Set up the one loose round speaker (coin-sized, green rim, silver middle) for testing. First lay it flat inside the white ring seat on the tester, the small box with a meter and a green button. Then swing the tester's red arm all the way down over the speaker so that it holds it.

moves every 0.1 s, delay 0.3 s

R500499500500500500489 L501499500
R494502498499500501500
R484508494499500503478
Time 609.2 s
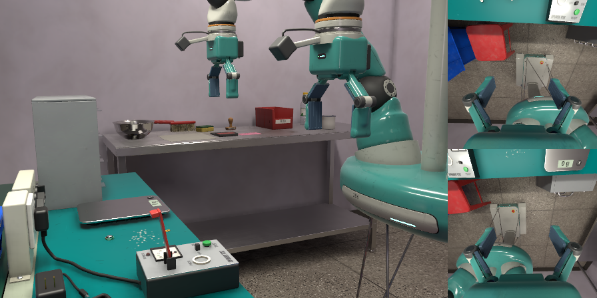C509 R498508487500600500462500592096e556436529 L540518399500600500462500592096e607435402

R472517490498501505500
R462524487498501506485
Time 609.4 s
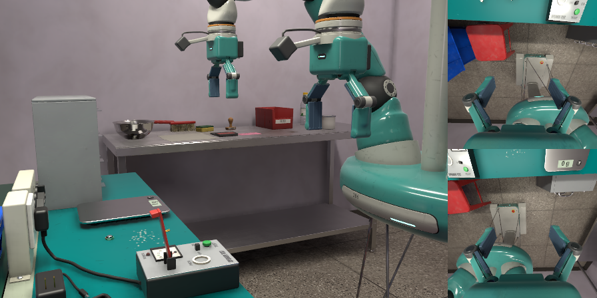C509 R498508487500600500462500592094e555436529 L540518399500600500462500592096e607435402

R458529485498501507500
R457531485497500507483
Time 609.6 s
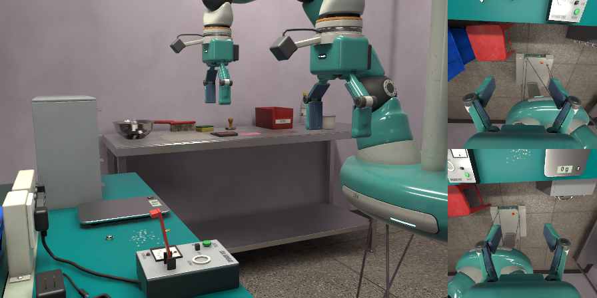C509 R491512485496600498462500593074e551438526 L540518399500600500462500592096e607435402

R458533485497500507500
R459534486497501508483
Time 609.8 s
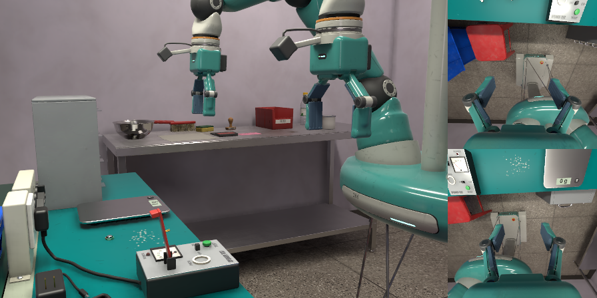C509 R482518482492600497463500593063e545443523 L540518399500600500462500592096e608435402

R460536486497501508500
R461536486497500508483
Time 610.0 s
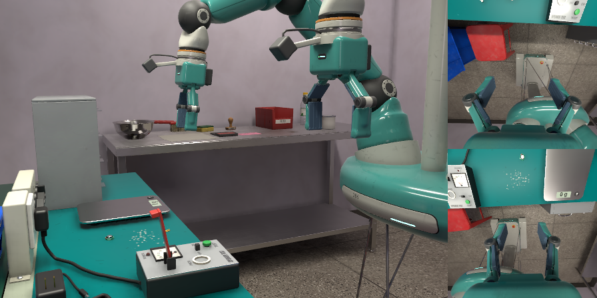C509 R473526478487599495463500593052e539449519 L540518399500600500462500592096e608435402

R463538487497500507500
R464539487497501507500
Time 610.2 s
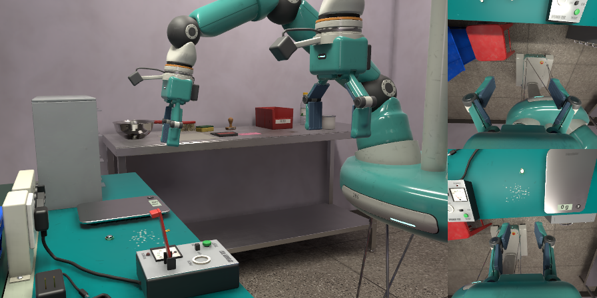C509 R464534475482598493463500593041e534455516 L540518399500600500462500592096e608435402

R465540488497501508500
R466541489497501508500
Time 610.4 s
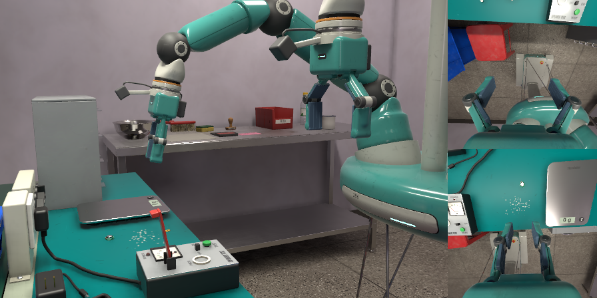C509 R456542472478597491463500593030e528463512 L540518399500600500462500592096e608435402

R470541489497500507500
R474540491497500507500
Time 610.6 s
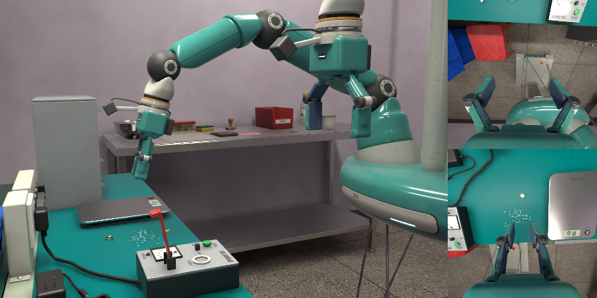C509 R449551470473596489464500593030e524472509 L540518399500600500462500592096e608435402

R480535493498501506500
R486528495499501504500
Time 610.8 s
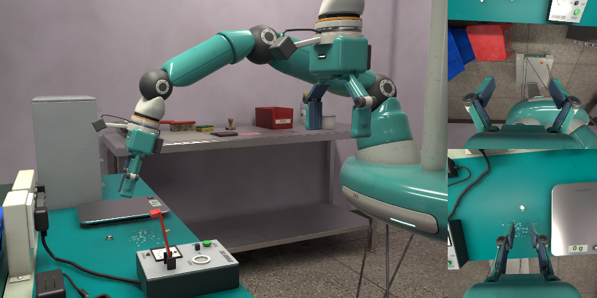C509 R442560467468594488464500593030e521481506 L540518399500600500462500592096e608435402

R491519497499500503500
R496512498
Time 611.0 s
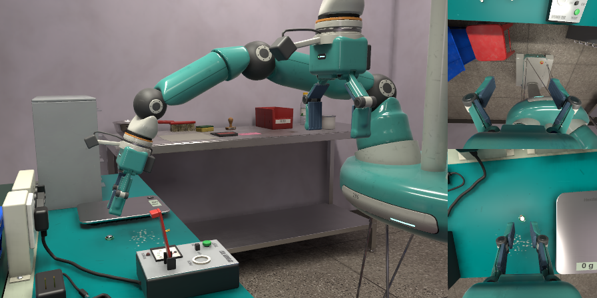C509 R437569466464592486465500594030e519490504 L540518399500600500462500592096e608435402

R499505499
hold
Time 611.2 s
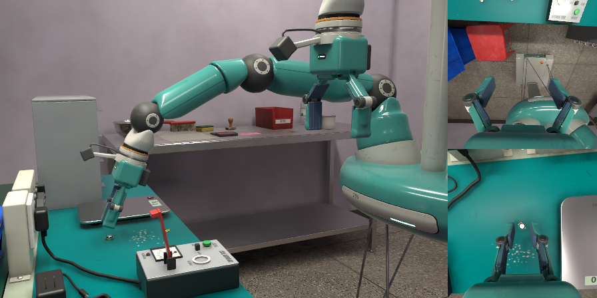C509 R435573465463592486465500594030e518496503 L540518399500600500462500592096e608435402

hold
hold
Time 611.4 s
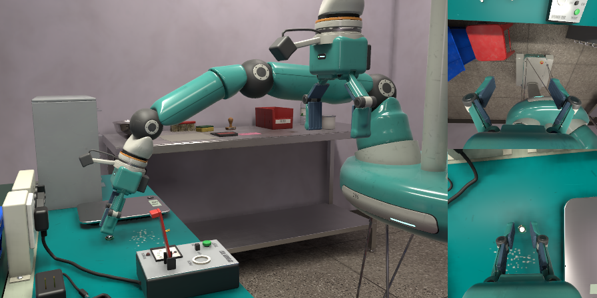C509 R435575465462591486465500594030e518497502 L540518399500600500462500592096e607435402

hold
hold
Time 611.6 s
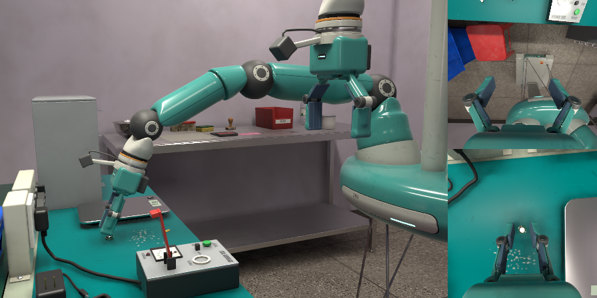C509 R435575465462591486465500594030e518497502 L540518399500600500462500592096e607435402

R501497500
hold
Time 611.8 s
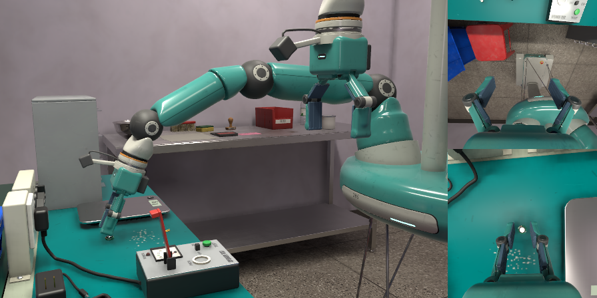C509 R435575465462591486465500594030e518497503 L540518399500600500462500592096e607435402

hold
hold
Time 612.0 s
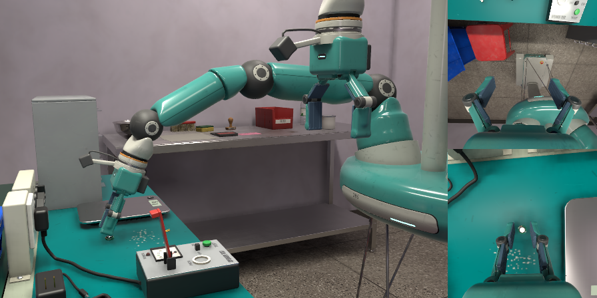C509 R435575465462591486465500594030e518497503 L540518399500600500462500592096e607435402

hold
R500501500
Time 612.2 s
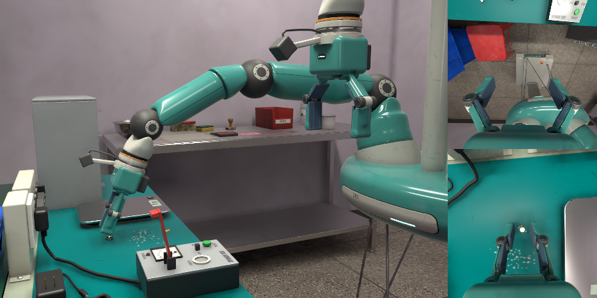C509 R435575465462591486465500594030e518497503 L540518399500600500462500592096e607435402

R500503500
R501504500
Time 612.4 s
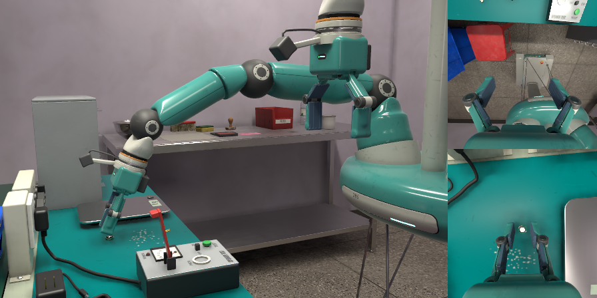C509 R435575465462591486465500594030e518497503 L540518399500600500462500592096e607435402

R501504500
R500504500
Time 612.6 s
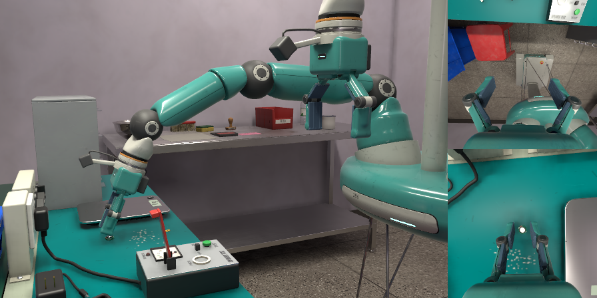C509 R435576465462591486465500594030e518498502 L540518399500600500462500592096e607435402

R500504500
R500504501
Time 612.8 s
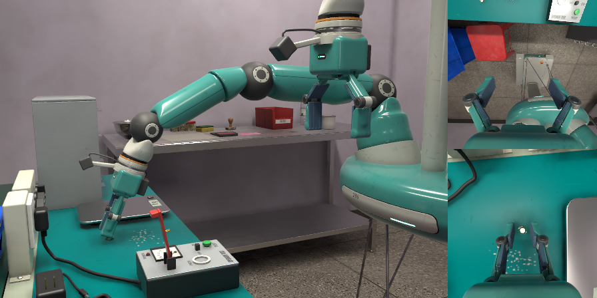C509 R435577465462591486465500594030e518499502 L540518399500600500462500592096e607435402

R501504501
R501498500
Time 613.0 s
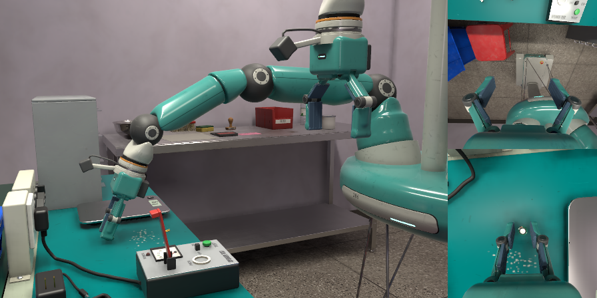C509 R435578464462591486465500594030e518500502 L540518399500600500462500592096e607435402

hold
hold
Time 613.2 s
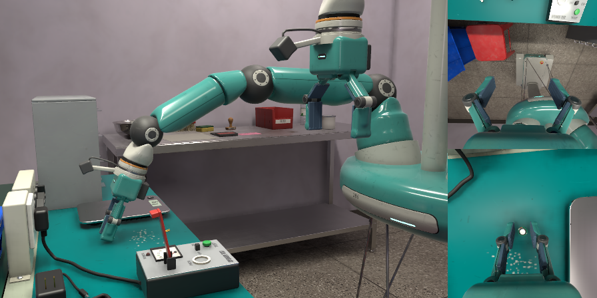C509 R435579464462591486465500594030e518500502 L540518399500600500462500592096e607435402

hold
hold
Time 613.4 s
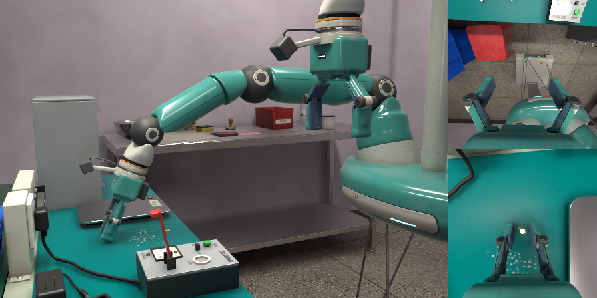C509 R435579464462591486465500594030e518500502 L540518399500600500462500592096e607435402

R500499501
R500499501500500500486
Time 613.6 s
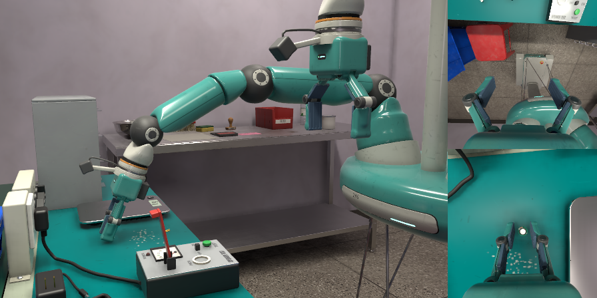C509 R435578464462591486465500594030e518500502 L540518399500600500462500592096e607435402

hold
hold
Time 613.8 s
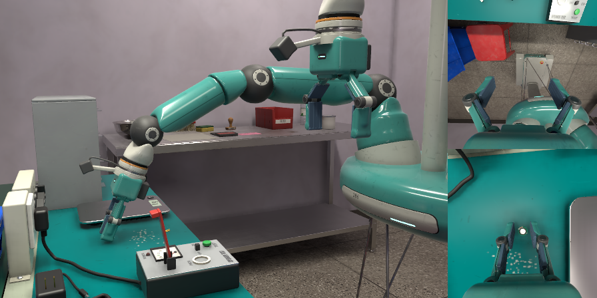C509 R435579464462591486465500594030e518500502 L540518399500600500462500592096e607435402

hold
hold
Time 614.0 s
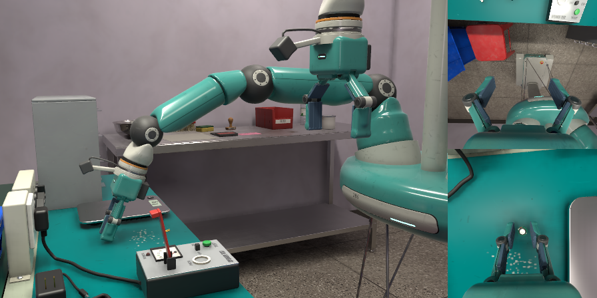C509 R435578465462591486465500594026e518500502 L540518399500600500462500592096e607435402

hold
R501498500500500500495
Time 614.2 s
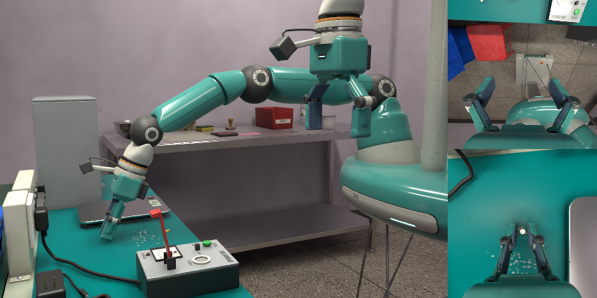C509 R435578465462591486465500594019e518500502 L540518399500600500462500592096e607435402

R501496500
R501492500
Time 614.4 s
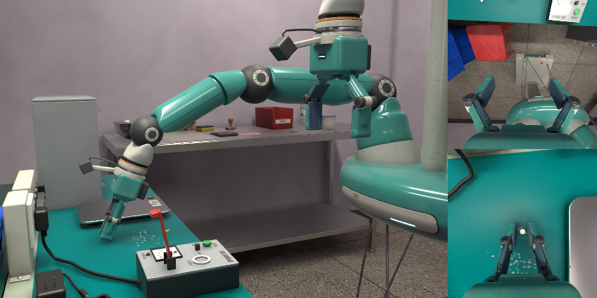C509 R435578465462591486465500594019e518500502 L540518399500600500462500592096e607435402

R501485499
R503480497
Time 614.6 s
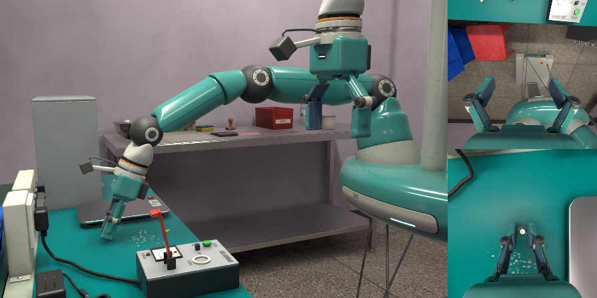C509 R435578465462591486465500594019e518500502 L540518399500600500462500592096e607435402

R505478495
R507479494
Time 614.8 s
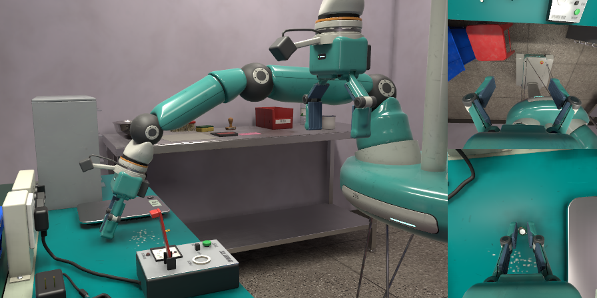C509 R435576464462591486465500594019e518498502 L540518399500600500462500592096e607435402

R506486495
R503494498
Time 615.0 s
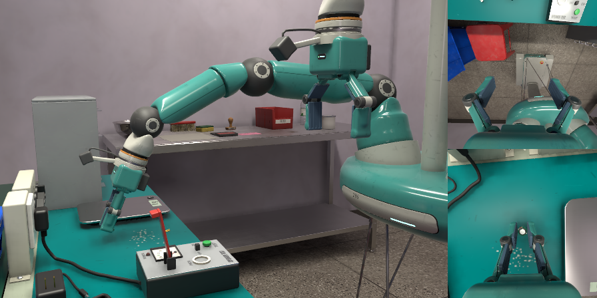C509 R436571463462591486465500594019e518494502 L540518399500600500462500592096e607435402

hold
hold
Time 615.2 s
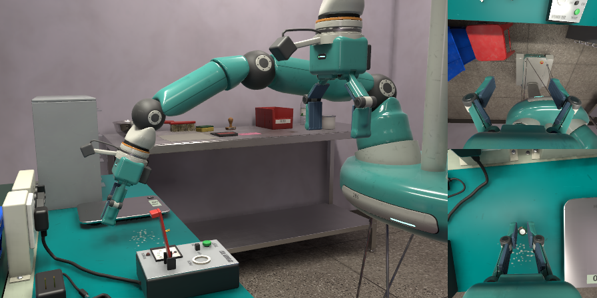C509 R437568462462591486465500594019e519492502 L540518399500600500462500592096e607435402

R508491495
R517483489
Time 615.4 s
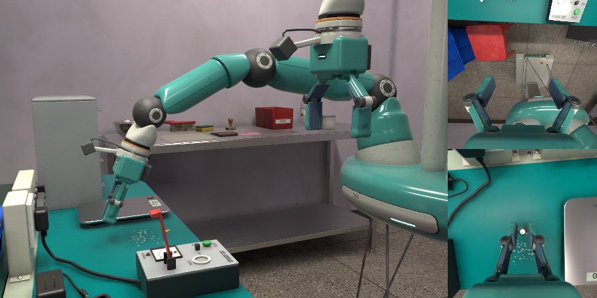C509 R437568462462591486465500594019e519490502 L540518399500600500462500592096e607435402

R526476480
R534477474
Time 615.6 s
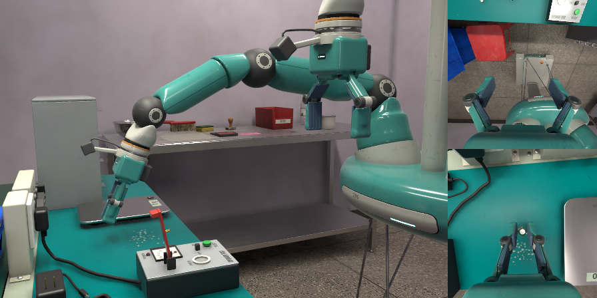C509 R438567461462592486465500594019e520489502 L540518399500600500462500592096e607435402

R538479470
R539483469
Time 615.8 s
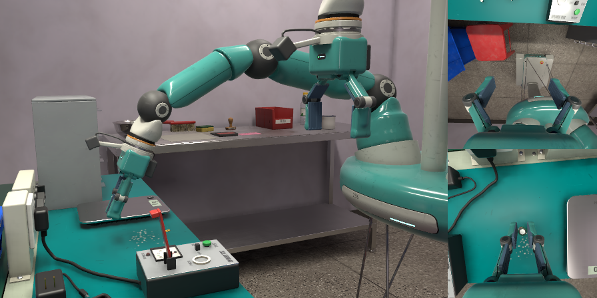C509 R443562457462591486465500594019e522482501 L540518399500600500462500592096e607435402

R539487467
R539491466
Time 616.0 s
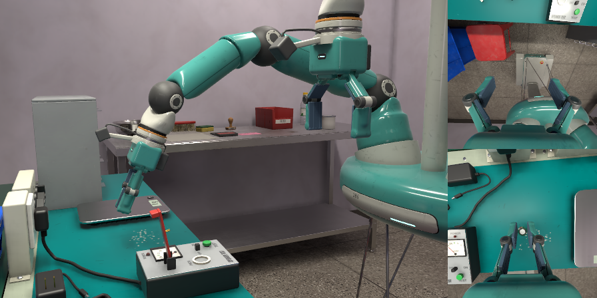C509 R449559452462591486465500594019e524478500 L540518399500600500462500592096e607435402

R539494464
R538497464
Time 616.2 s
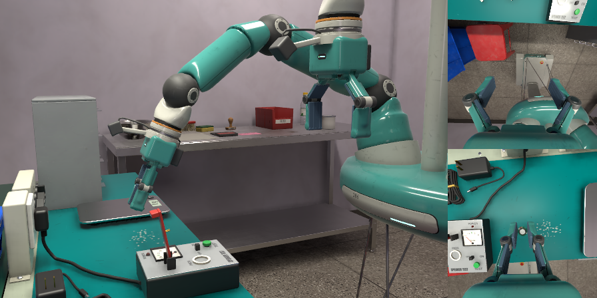C509 R460555444462591486465500594019e529470496 L540518399500600500462500592096e607435402

R537500463
R535504463
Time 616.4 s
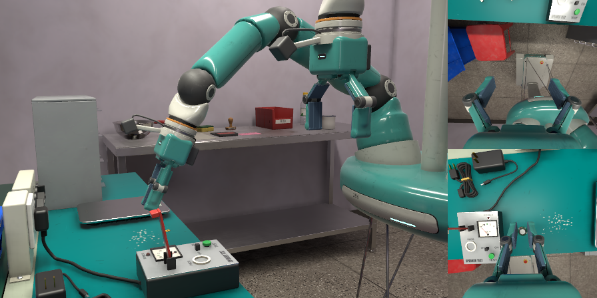C509 R468554436462591486465500594019e532467492 L540518399500600500462500592096e607435402

R531507464
R525509467
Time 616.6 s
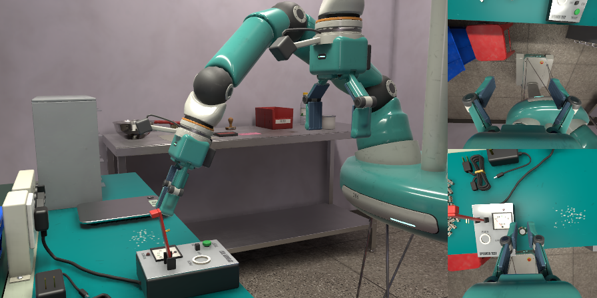C509 R476554428462591486465500594019e536466487 L540518399500600500462500592096e607435402

R518511473
R511512480
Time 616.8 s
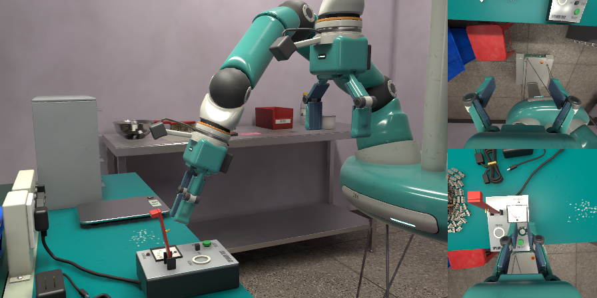C509 R482556422462591486465500594019e537467484 L540518399500600500462500592096e607435402

R505509488
R501505494499500501500
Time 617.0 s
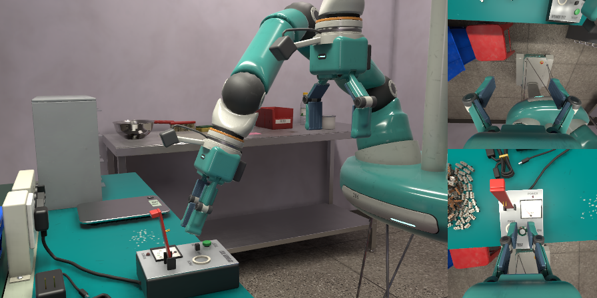C509 R487559414462591486465500594019e541470476 L540518399500600500462500592096e607435402

hold
R501499500500500500500
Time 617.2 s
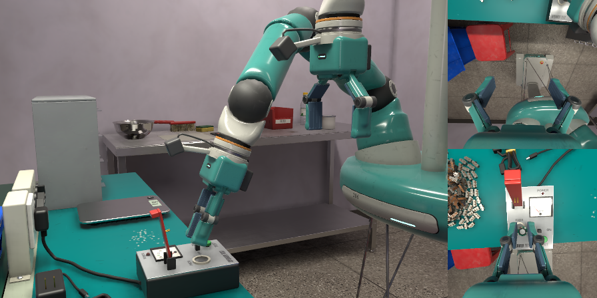C509 R488561411462592486465500594019e541473474 L540518399500600500462500592096e607435402

hold
hold
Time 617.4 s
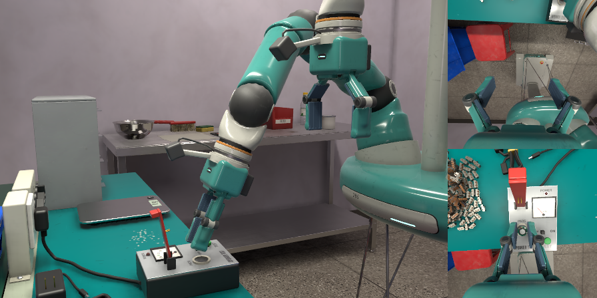C509 R488562410461591485465500594019e541473473 L540518399500600500462500592096e607435402

hold
R501501500
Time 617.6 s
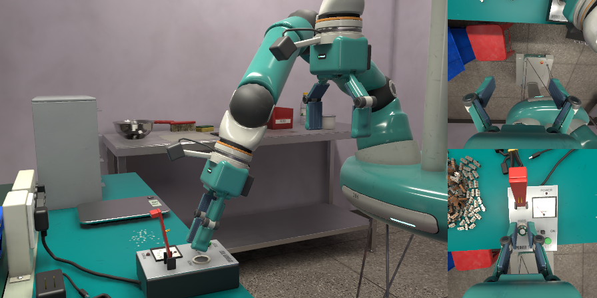C509 R488562410462591486465500594019e541473473 L540518399500600500462500592096e607435402

R501504500
R500505500
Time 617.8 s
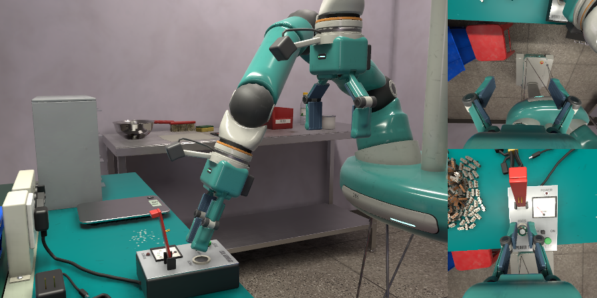C509 R488562410462591486465500594019e541473473 L540518399500600500462500592096e607435402

R500504500
R500503500
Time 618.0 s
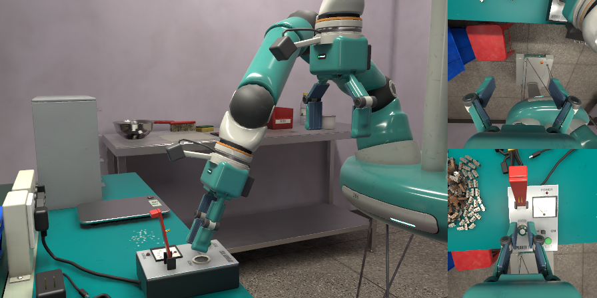C509 R488563410462591486465500594019e541474473 L540518399500600500462500592096e607435402

R501504500
R501504500
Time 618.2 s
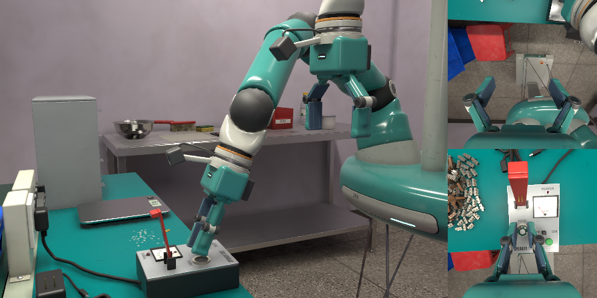C509 R488564410462591486465500594019e541475473 L540518399500600500462500592096e607435402

R501504500
R500504500500500500511
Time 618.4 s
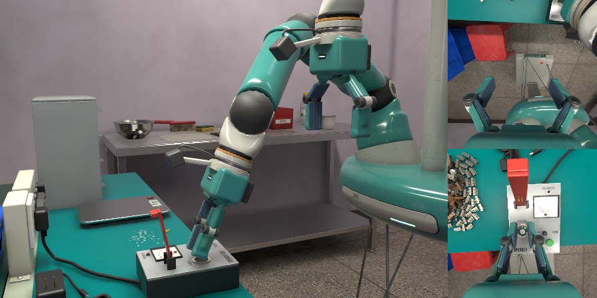C509 R488565410462591486465500594019e541476472 L540518399500600500462500592096e607435402

R500503501
R500499500
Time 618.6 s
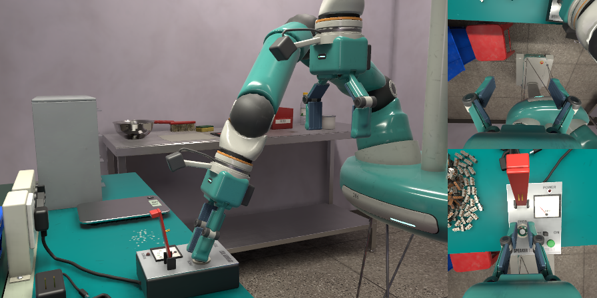C509 R488566410462591486465500594019e541476472 L540518399500600500462500592096e607435402

hold
hold
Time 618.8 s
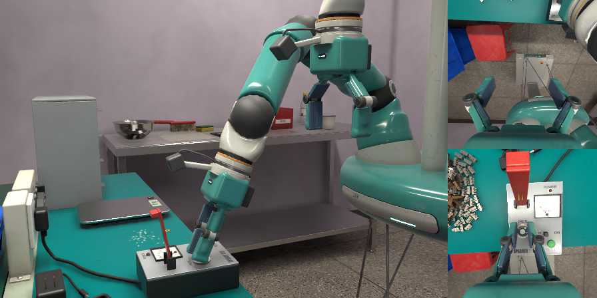C509 R488566410461591485465500594019e541476472 L540518399500600500462500592096e607435402

R501498501
hold
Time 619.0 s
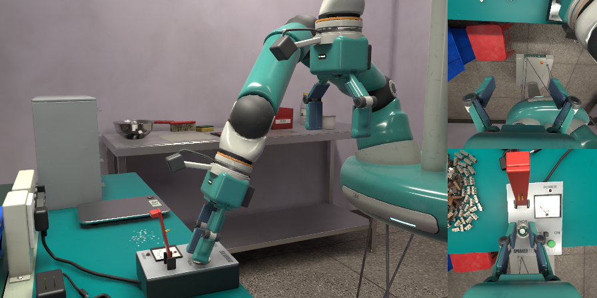C509 R488567410462591486465500594030e541476472 L540518399500600500462500592096e607435402

hold
R501496500
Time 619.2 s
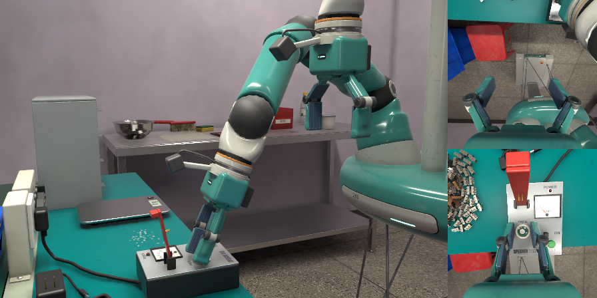C509 R488567410462591486465500594030e541476472 L540518399500600500462500592096e607435402

R501491500
R500484500
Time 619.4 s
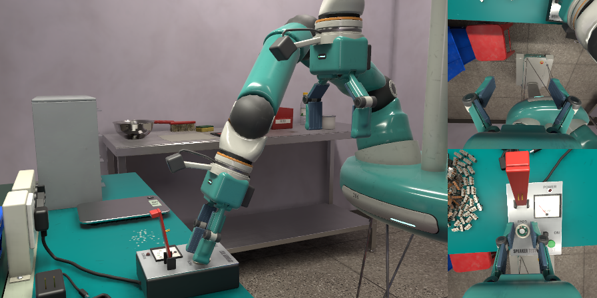C509 R488566410462591486465500594030e541476472 L540518399500600500462500592096e607435402

R500478500
R500476500
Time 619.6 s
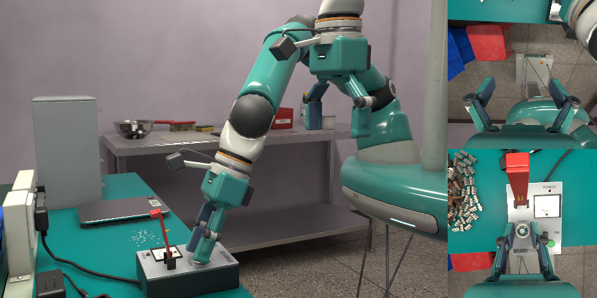C509 R488566410462591486465500594030e541476472 L540518399500600500462500592096e607435402

R500479500
R500484500
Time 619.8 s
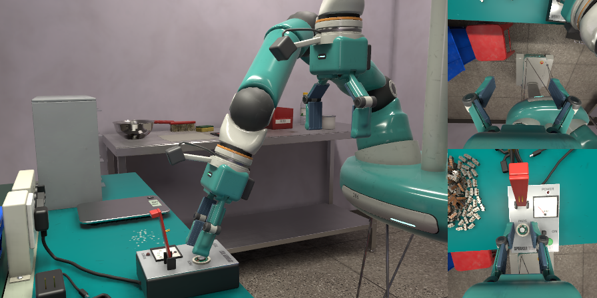C509 R488561410462591486465500594030e542473473 L540518399500600500462500592096e607435402

R500489500
R500493500
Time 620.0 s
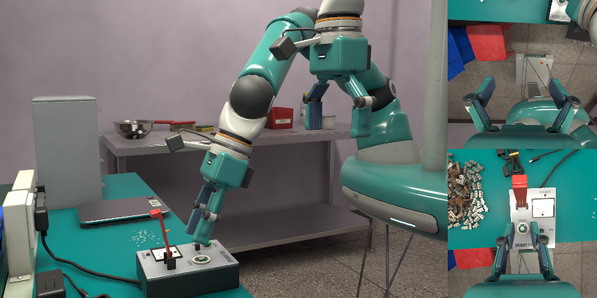C509 R488556410462591486465500594030e542471474 L540518399500600500462500592096e607435402

hold
hold
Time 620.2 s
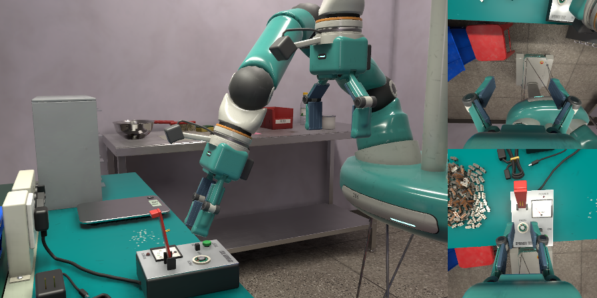C509 R488554410462591486465500594030e543470474 L540518399500600500462500592096e607435402

hold
R498492499493517497503
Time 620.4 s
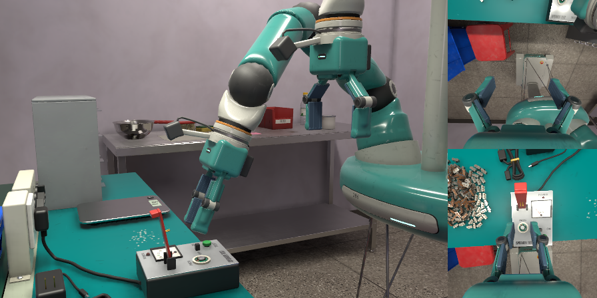C509 R488554410462591486465500594030e543470474 L540518399500600500462500592096e607435402

R496484499486535494504
R493479498482544493500
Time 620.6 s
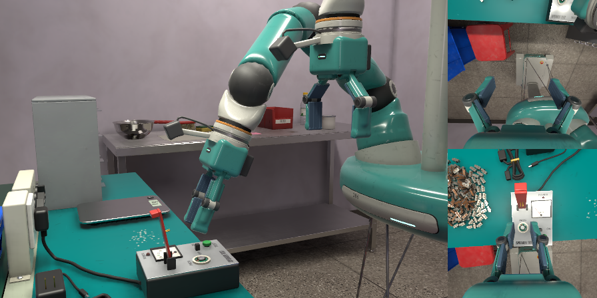C509 R488553410462591486465500594030e543470474 L540518399500600500462500592096e607435402

R491479497481546493504
R488481496480547493500
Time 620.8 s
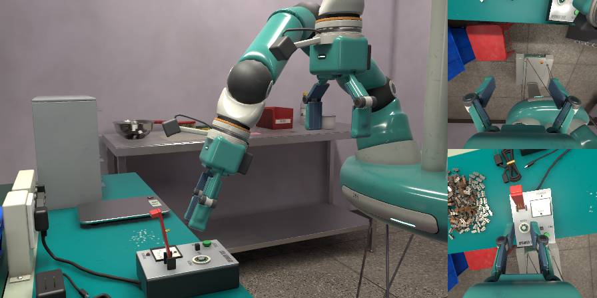C509 R487551409462591486490511599033e543469475 L540518399500600500462500592096e607435402

R486484495480547493500
R483490494480547493500
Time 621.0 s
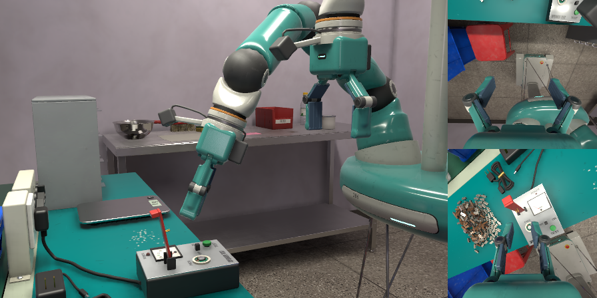C509 R485546409462592486524524594037e543469475 L540518399500600500462500592096e607435402

R482498493482544493500
R484506494487531495500
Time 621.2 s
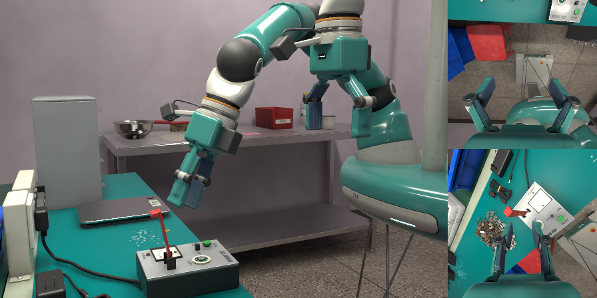C509 R482543407462591486556535575037e543471474 L540518399500600500462500592096e607435402

R488512496493516498500
R493511498
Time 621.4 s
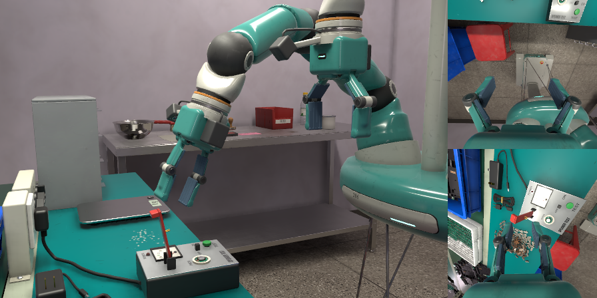C509 R478542406462592486579540547037e541476472 L540518399500600500462500592096e607435402

R497507499
R500504499500500501500
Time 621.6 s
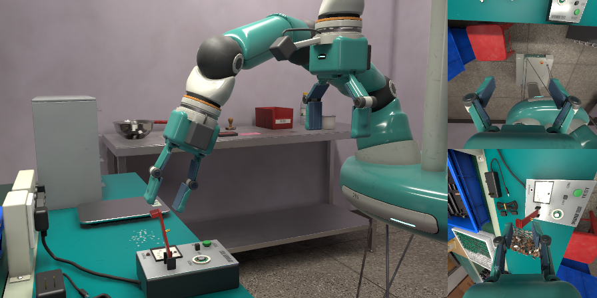C509 R475545405463592486585540533037e540481470 L540518399500600500462500592096e608435402

R502505500
R505502501
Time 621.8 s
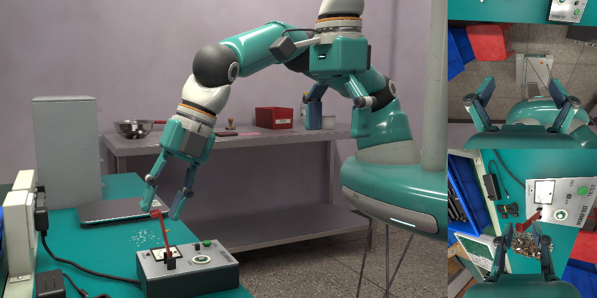C509 R474547405462591486586540532037e540483469 L540518399500600500462500592096e608435402

R507498503499500501500
R512496505
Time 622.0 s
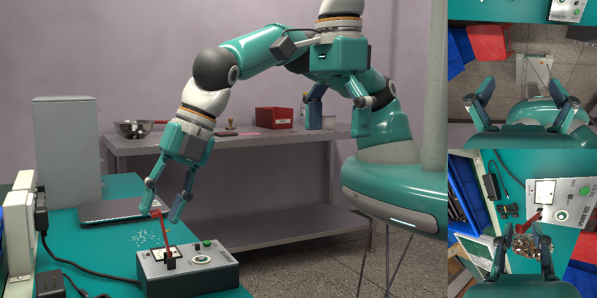C509 R474548405462591486586541532037e540483469 L540518399500600500462500592096e607435402

R516496506499500501500
R520497507500500502500
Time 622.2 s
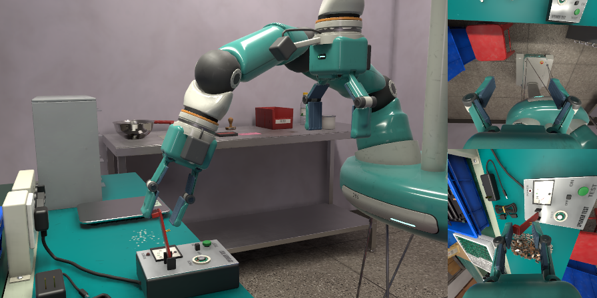C509 R476549405461591485585541532037e540481470 L540518399500600500462500592096e607435402

R521500508500500502500
R520505507499500502500
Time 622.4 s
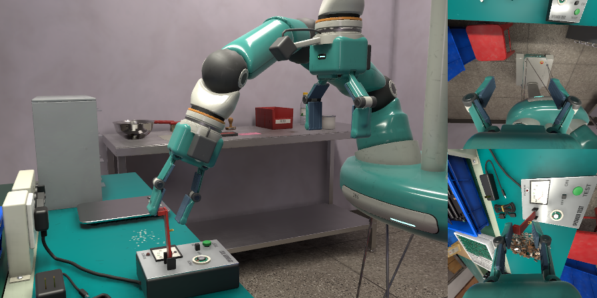C509 R479548406461591485585542532037e541475472 L540518399500600500462500592096e607435402

R518510507
R515514506500500501500
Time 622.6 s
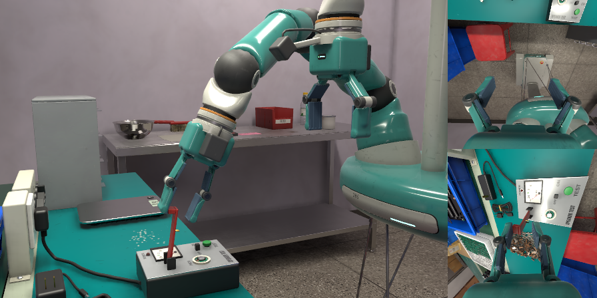C509 R484548408459590485584544532037e543470474 L540518399500600500462500592096e607435402

R513516505500500501500
R510518504499500501500
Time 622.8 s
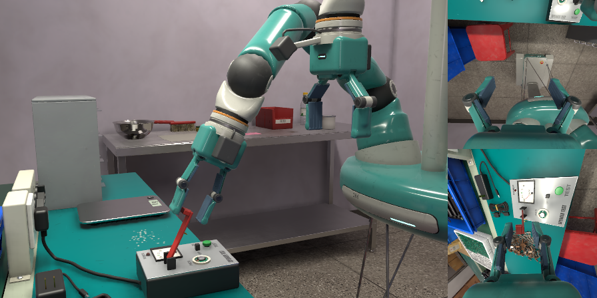C509 R487551409458589484584545531037e544467475 L540518399500600500462500592096e607435402

R508518503499500501500
R506515502500500501500
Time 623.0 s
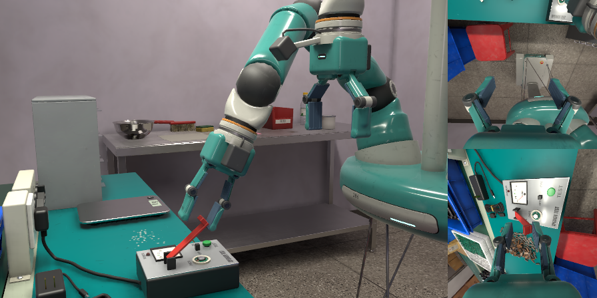C509 R490554411457589484583546531037e544467475 L540518399500600500462500592096e607435402

R504512501
R502508501
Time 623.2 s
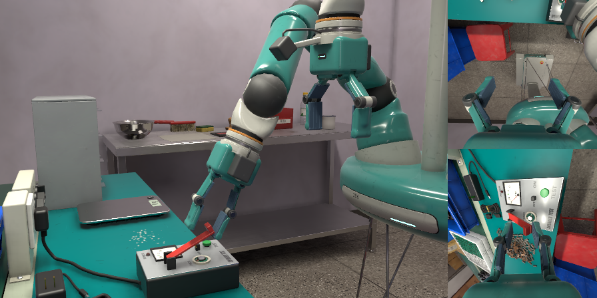C509 R492559411456588483583547531037e544468475 L540518399500600500462500592096e607435402

R501505501
R500502501
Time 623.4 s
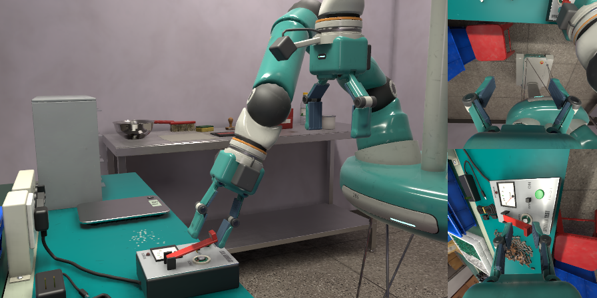C509 R493562411456588483583547531037e543469474 L540518399500600500462500592096e607435402

R500502500
hold
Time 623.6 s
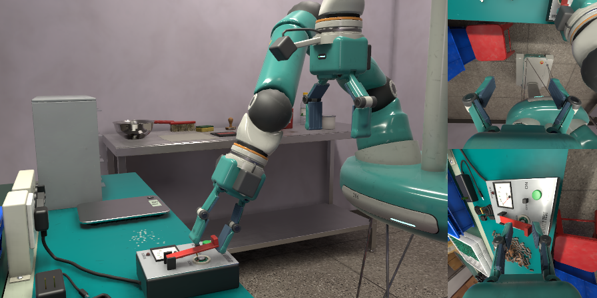C509 R493563411456588483583547531037e543469474 L540518399500600500462500592096e607435402

R500500500
hold
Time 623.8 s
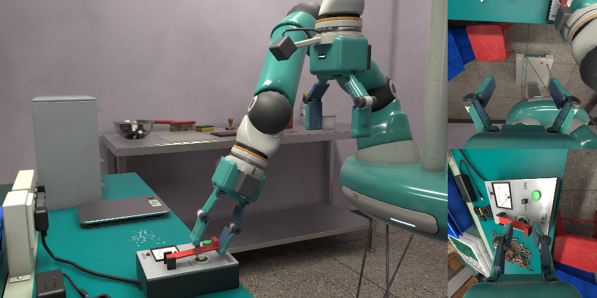C509 R493564411456588484583547531037e543470474 L540518399500600500462500592096e607435402

R500500500
R500501500
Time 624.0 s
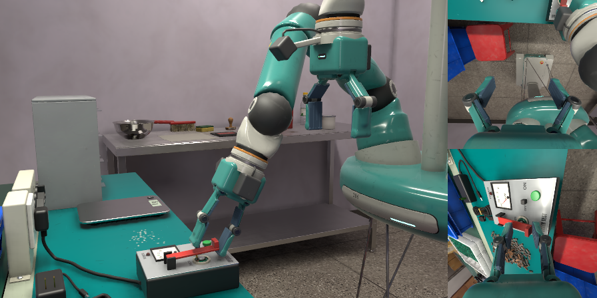C509 R493564411456588484583547531037e543470474 L540518399500600500462500592096e607435402

hold
hold
R501499501
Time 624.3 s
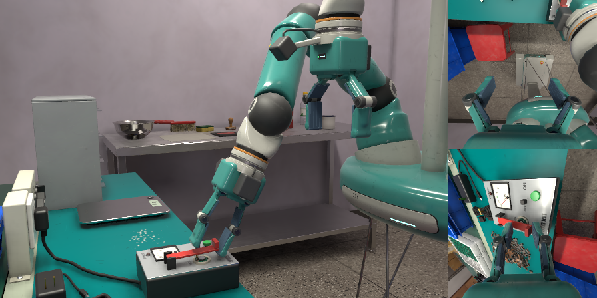C509 R493564411456588484583547531037e543470474 L540518399500600500462500592096e607435402

R502499501
R503498501
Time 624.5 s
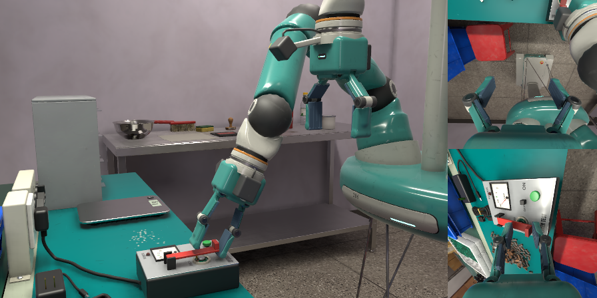C509 R493565411456588484583547531037e543470474 L540518399500600500462500592096e607435402

R504494501
R505490503
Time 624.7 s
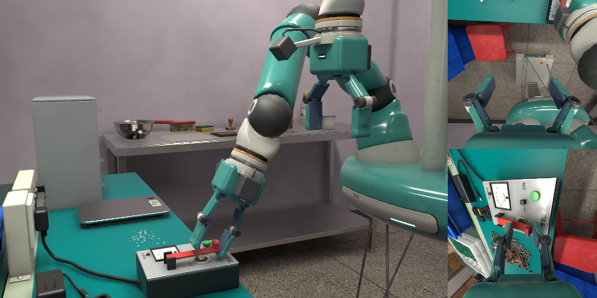C509 R493565412456588483583547531037e543470474 L540518399500600500462500592096e607435402

R508482506
R511474509
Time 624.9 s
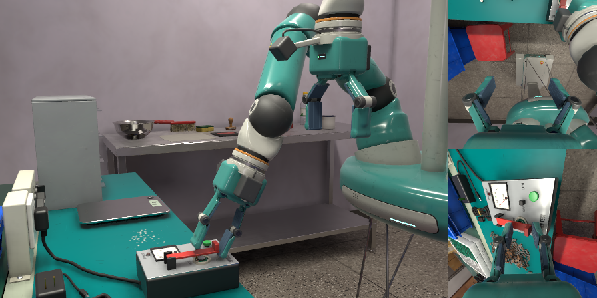C509 R494564412456588483583547531037e543469474 L540518399500600500462500592096e607435402

R511467513
R510466516
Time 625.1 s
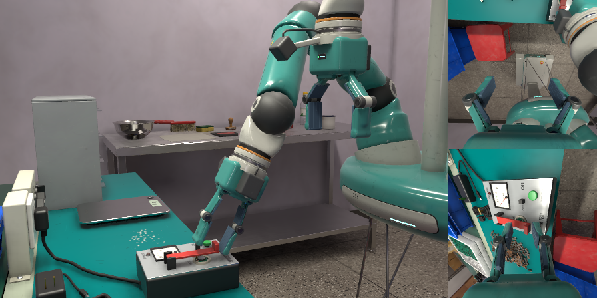C509 R495562413456588483583547531037e544466476 L540518399500600500462500592096e607435402

R507469517
R504474516
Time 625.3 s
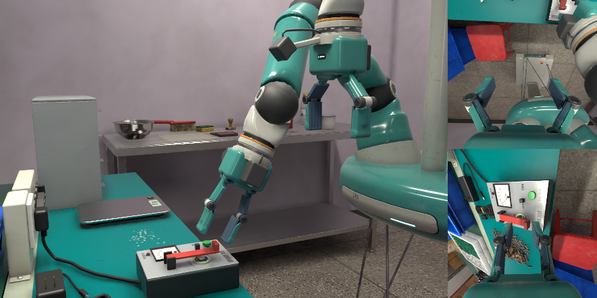C509 R497556415456588483583547531037e546460479 L540518399500600500462500592096e607435402

R502480513
R501486509
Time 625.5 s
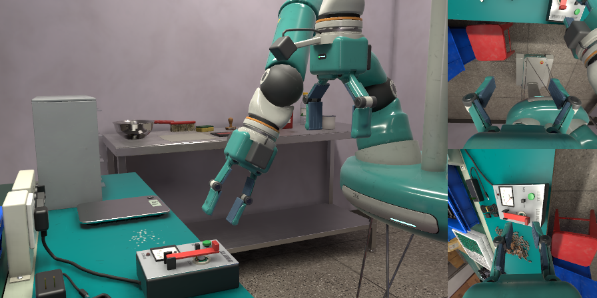C509 R499549418456588483583547531037e548455483 L540518399500600500462500592096e607435402

R500492505
hold
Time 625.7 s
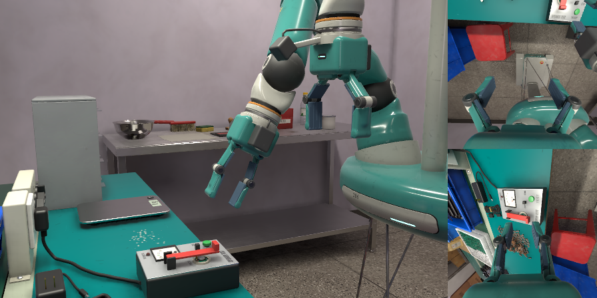C509 R500544422456588483583547531037e549451487 L540518399500600500462500592096e607435402

hold
hold
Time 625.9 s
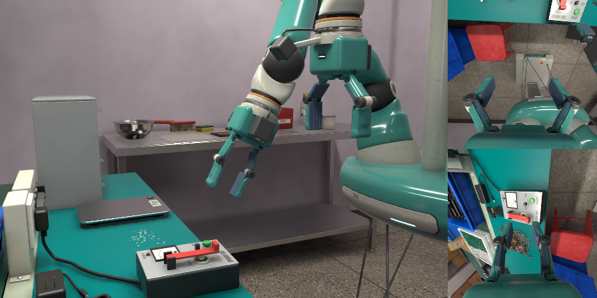C509 R500542423456588483583547531037e550450488 L540518399500600500462500592096e607435402

hold
hold
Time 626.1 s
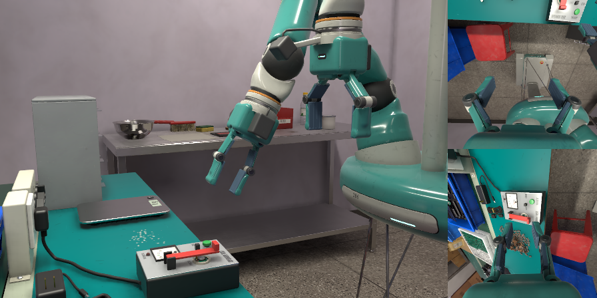C509 R499541423456588483583547531037e550450488 L540518399500600500462500592096e607435402

hold
hold
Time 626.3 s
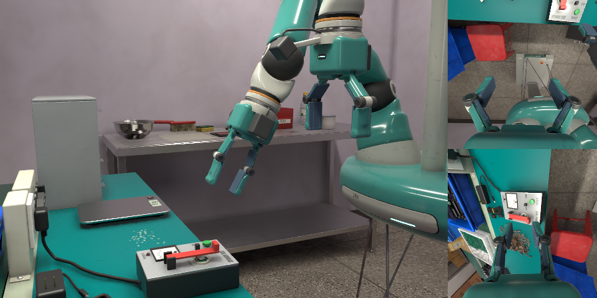C509 R499541423456588484583547531037e550450488 L540518399500600500462500592096e607435402

hold
hold
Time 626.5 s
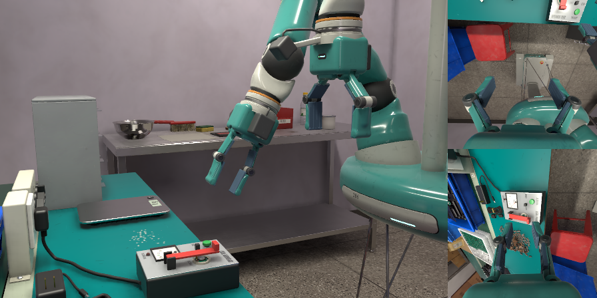C509 R499541423456588484583547531037e550450488 L540518399500600500462500592096e607435402

hold
hold
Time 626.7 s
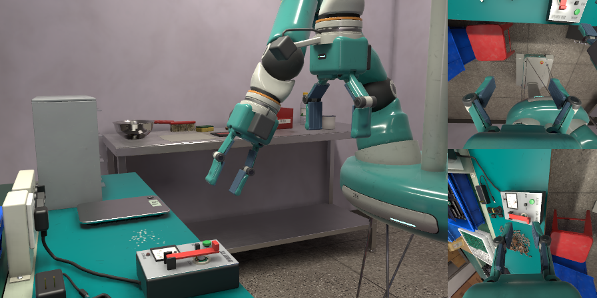C509 R499541423456588484583547531037e550450488 L540518399500600500462500592096e607435402

done
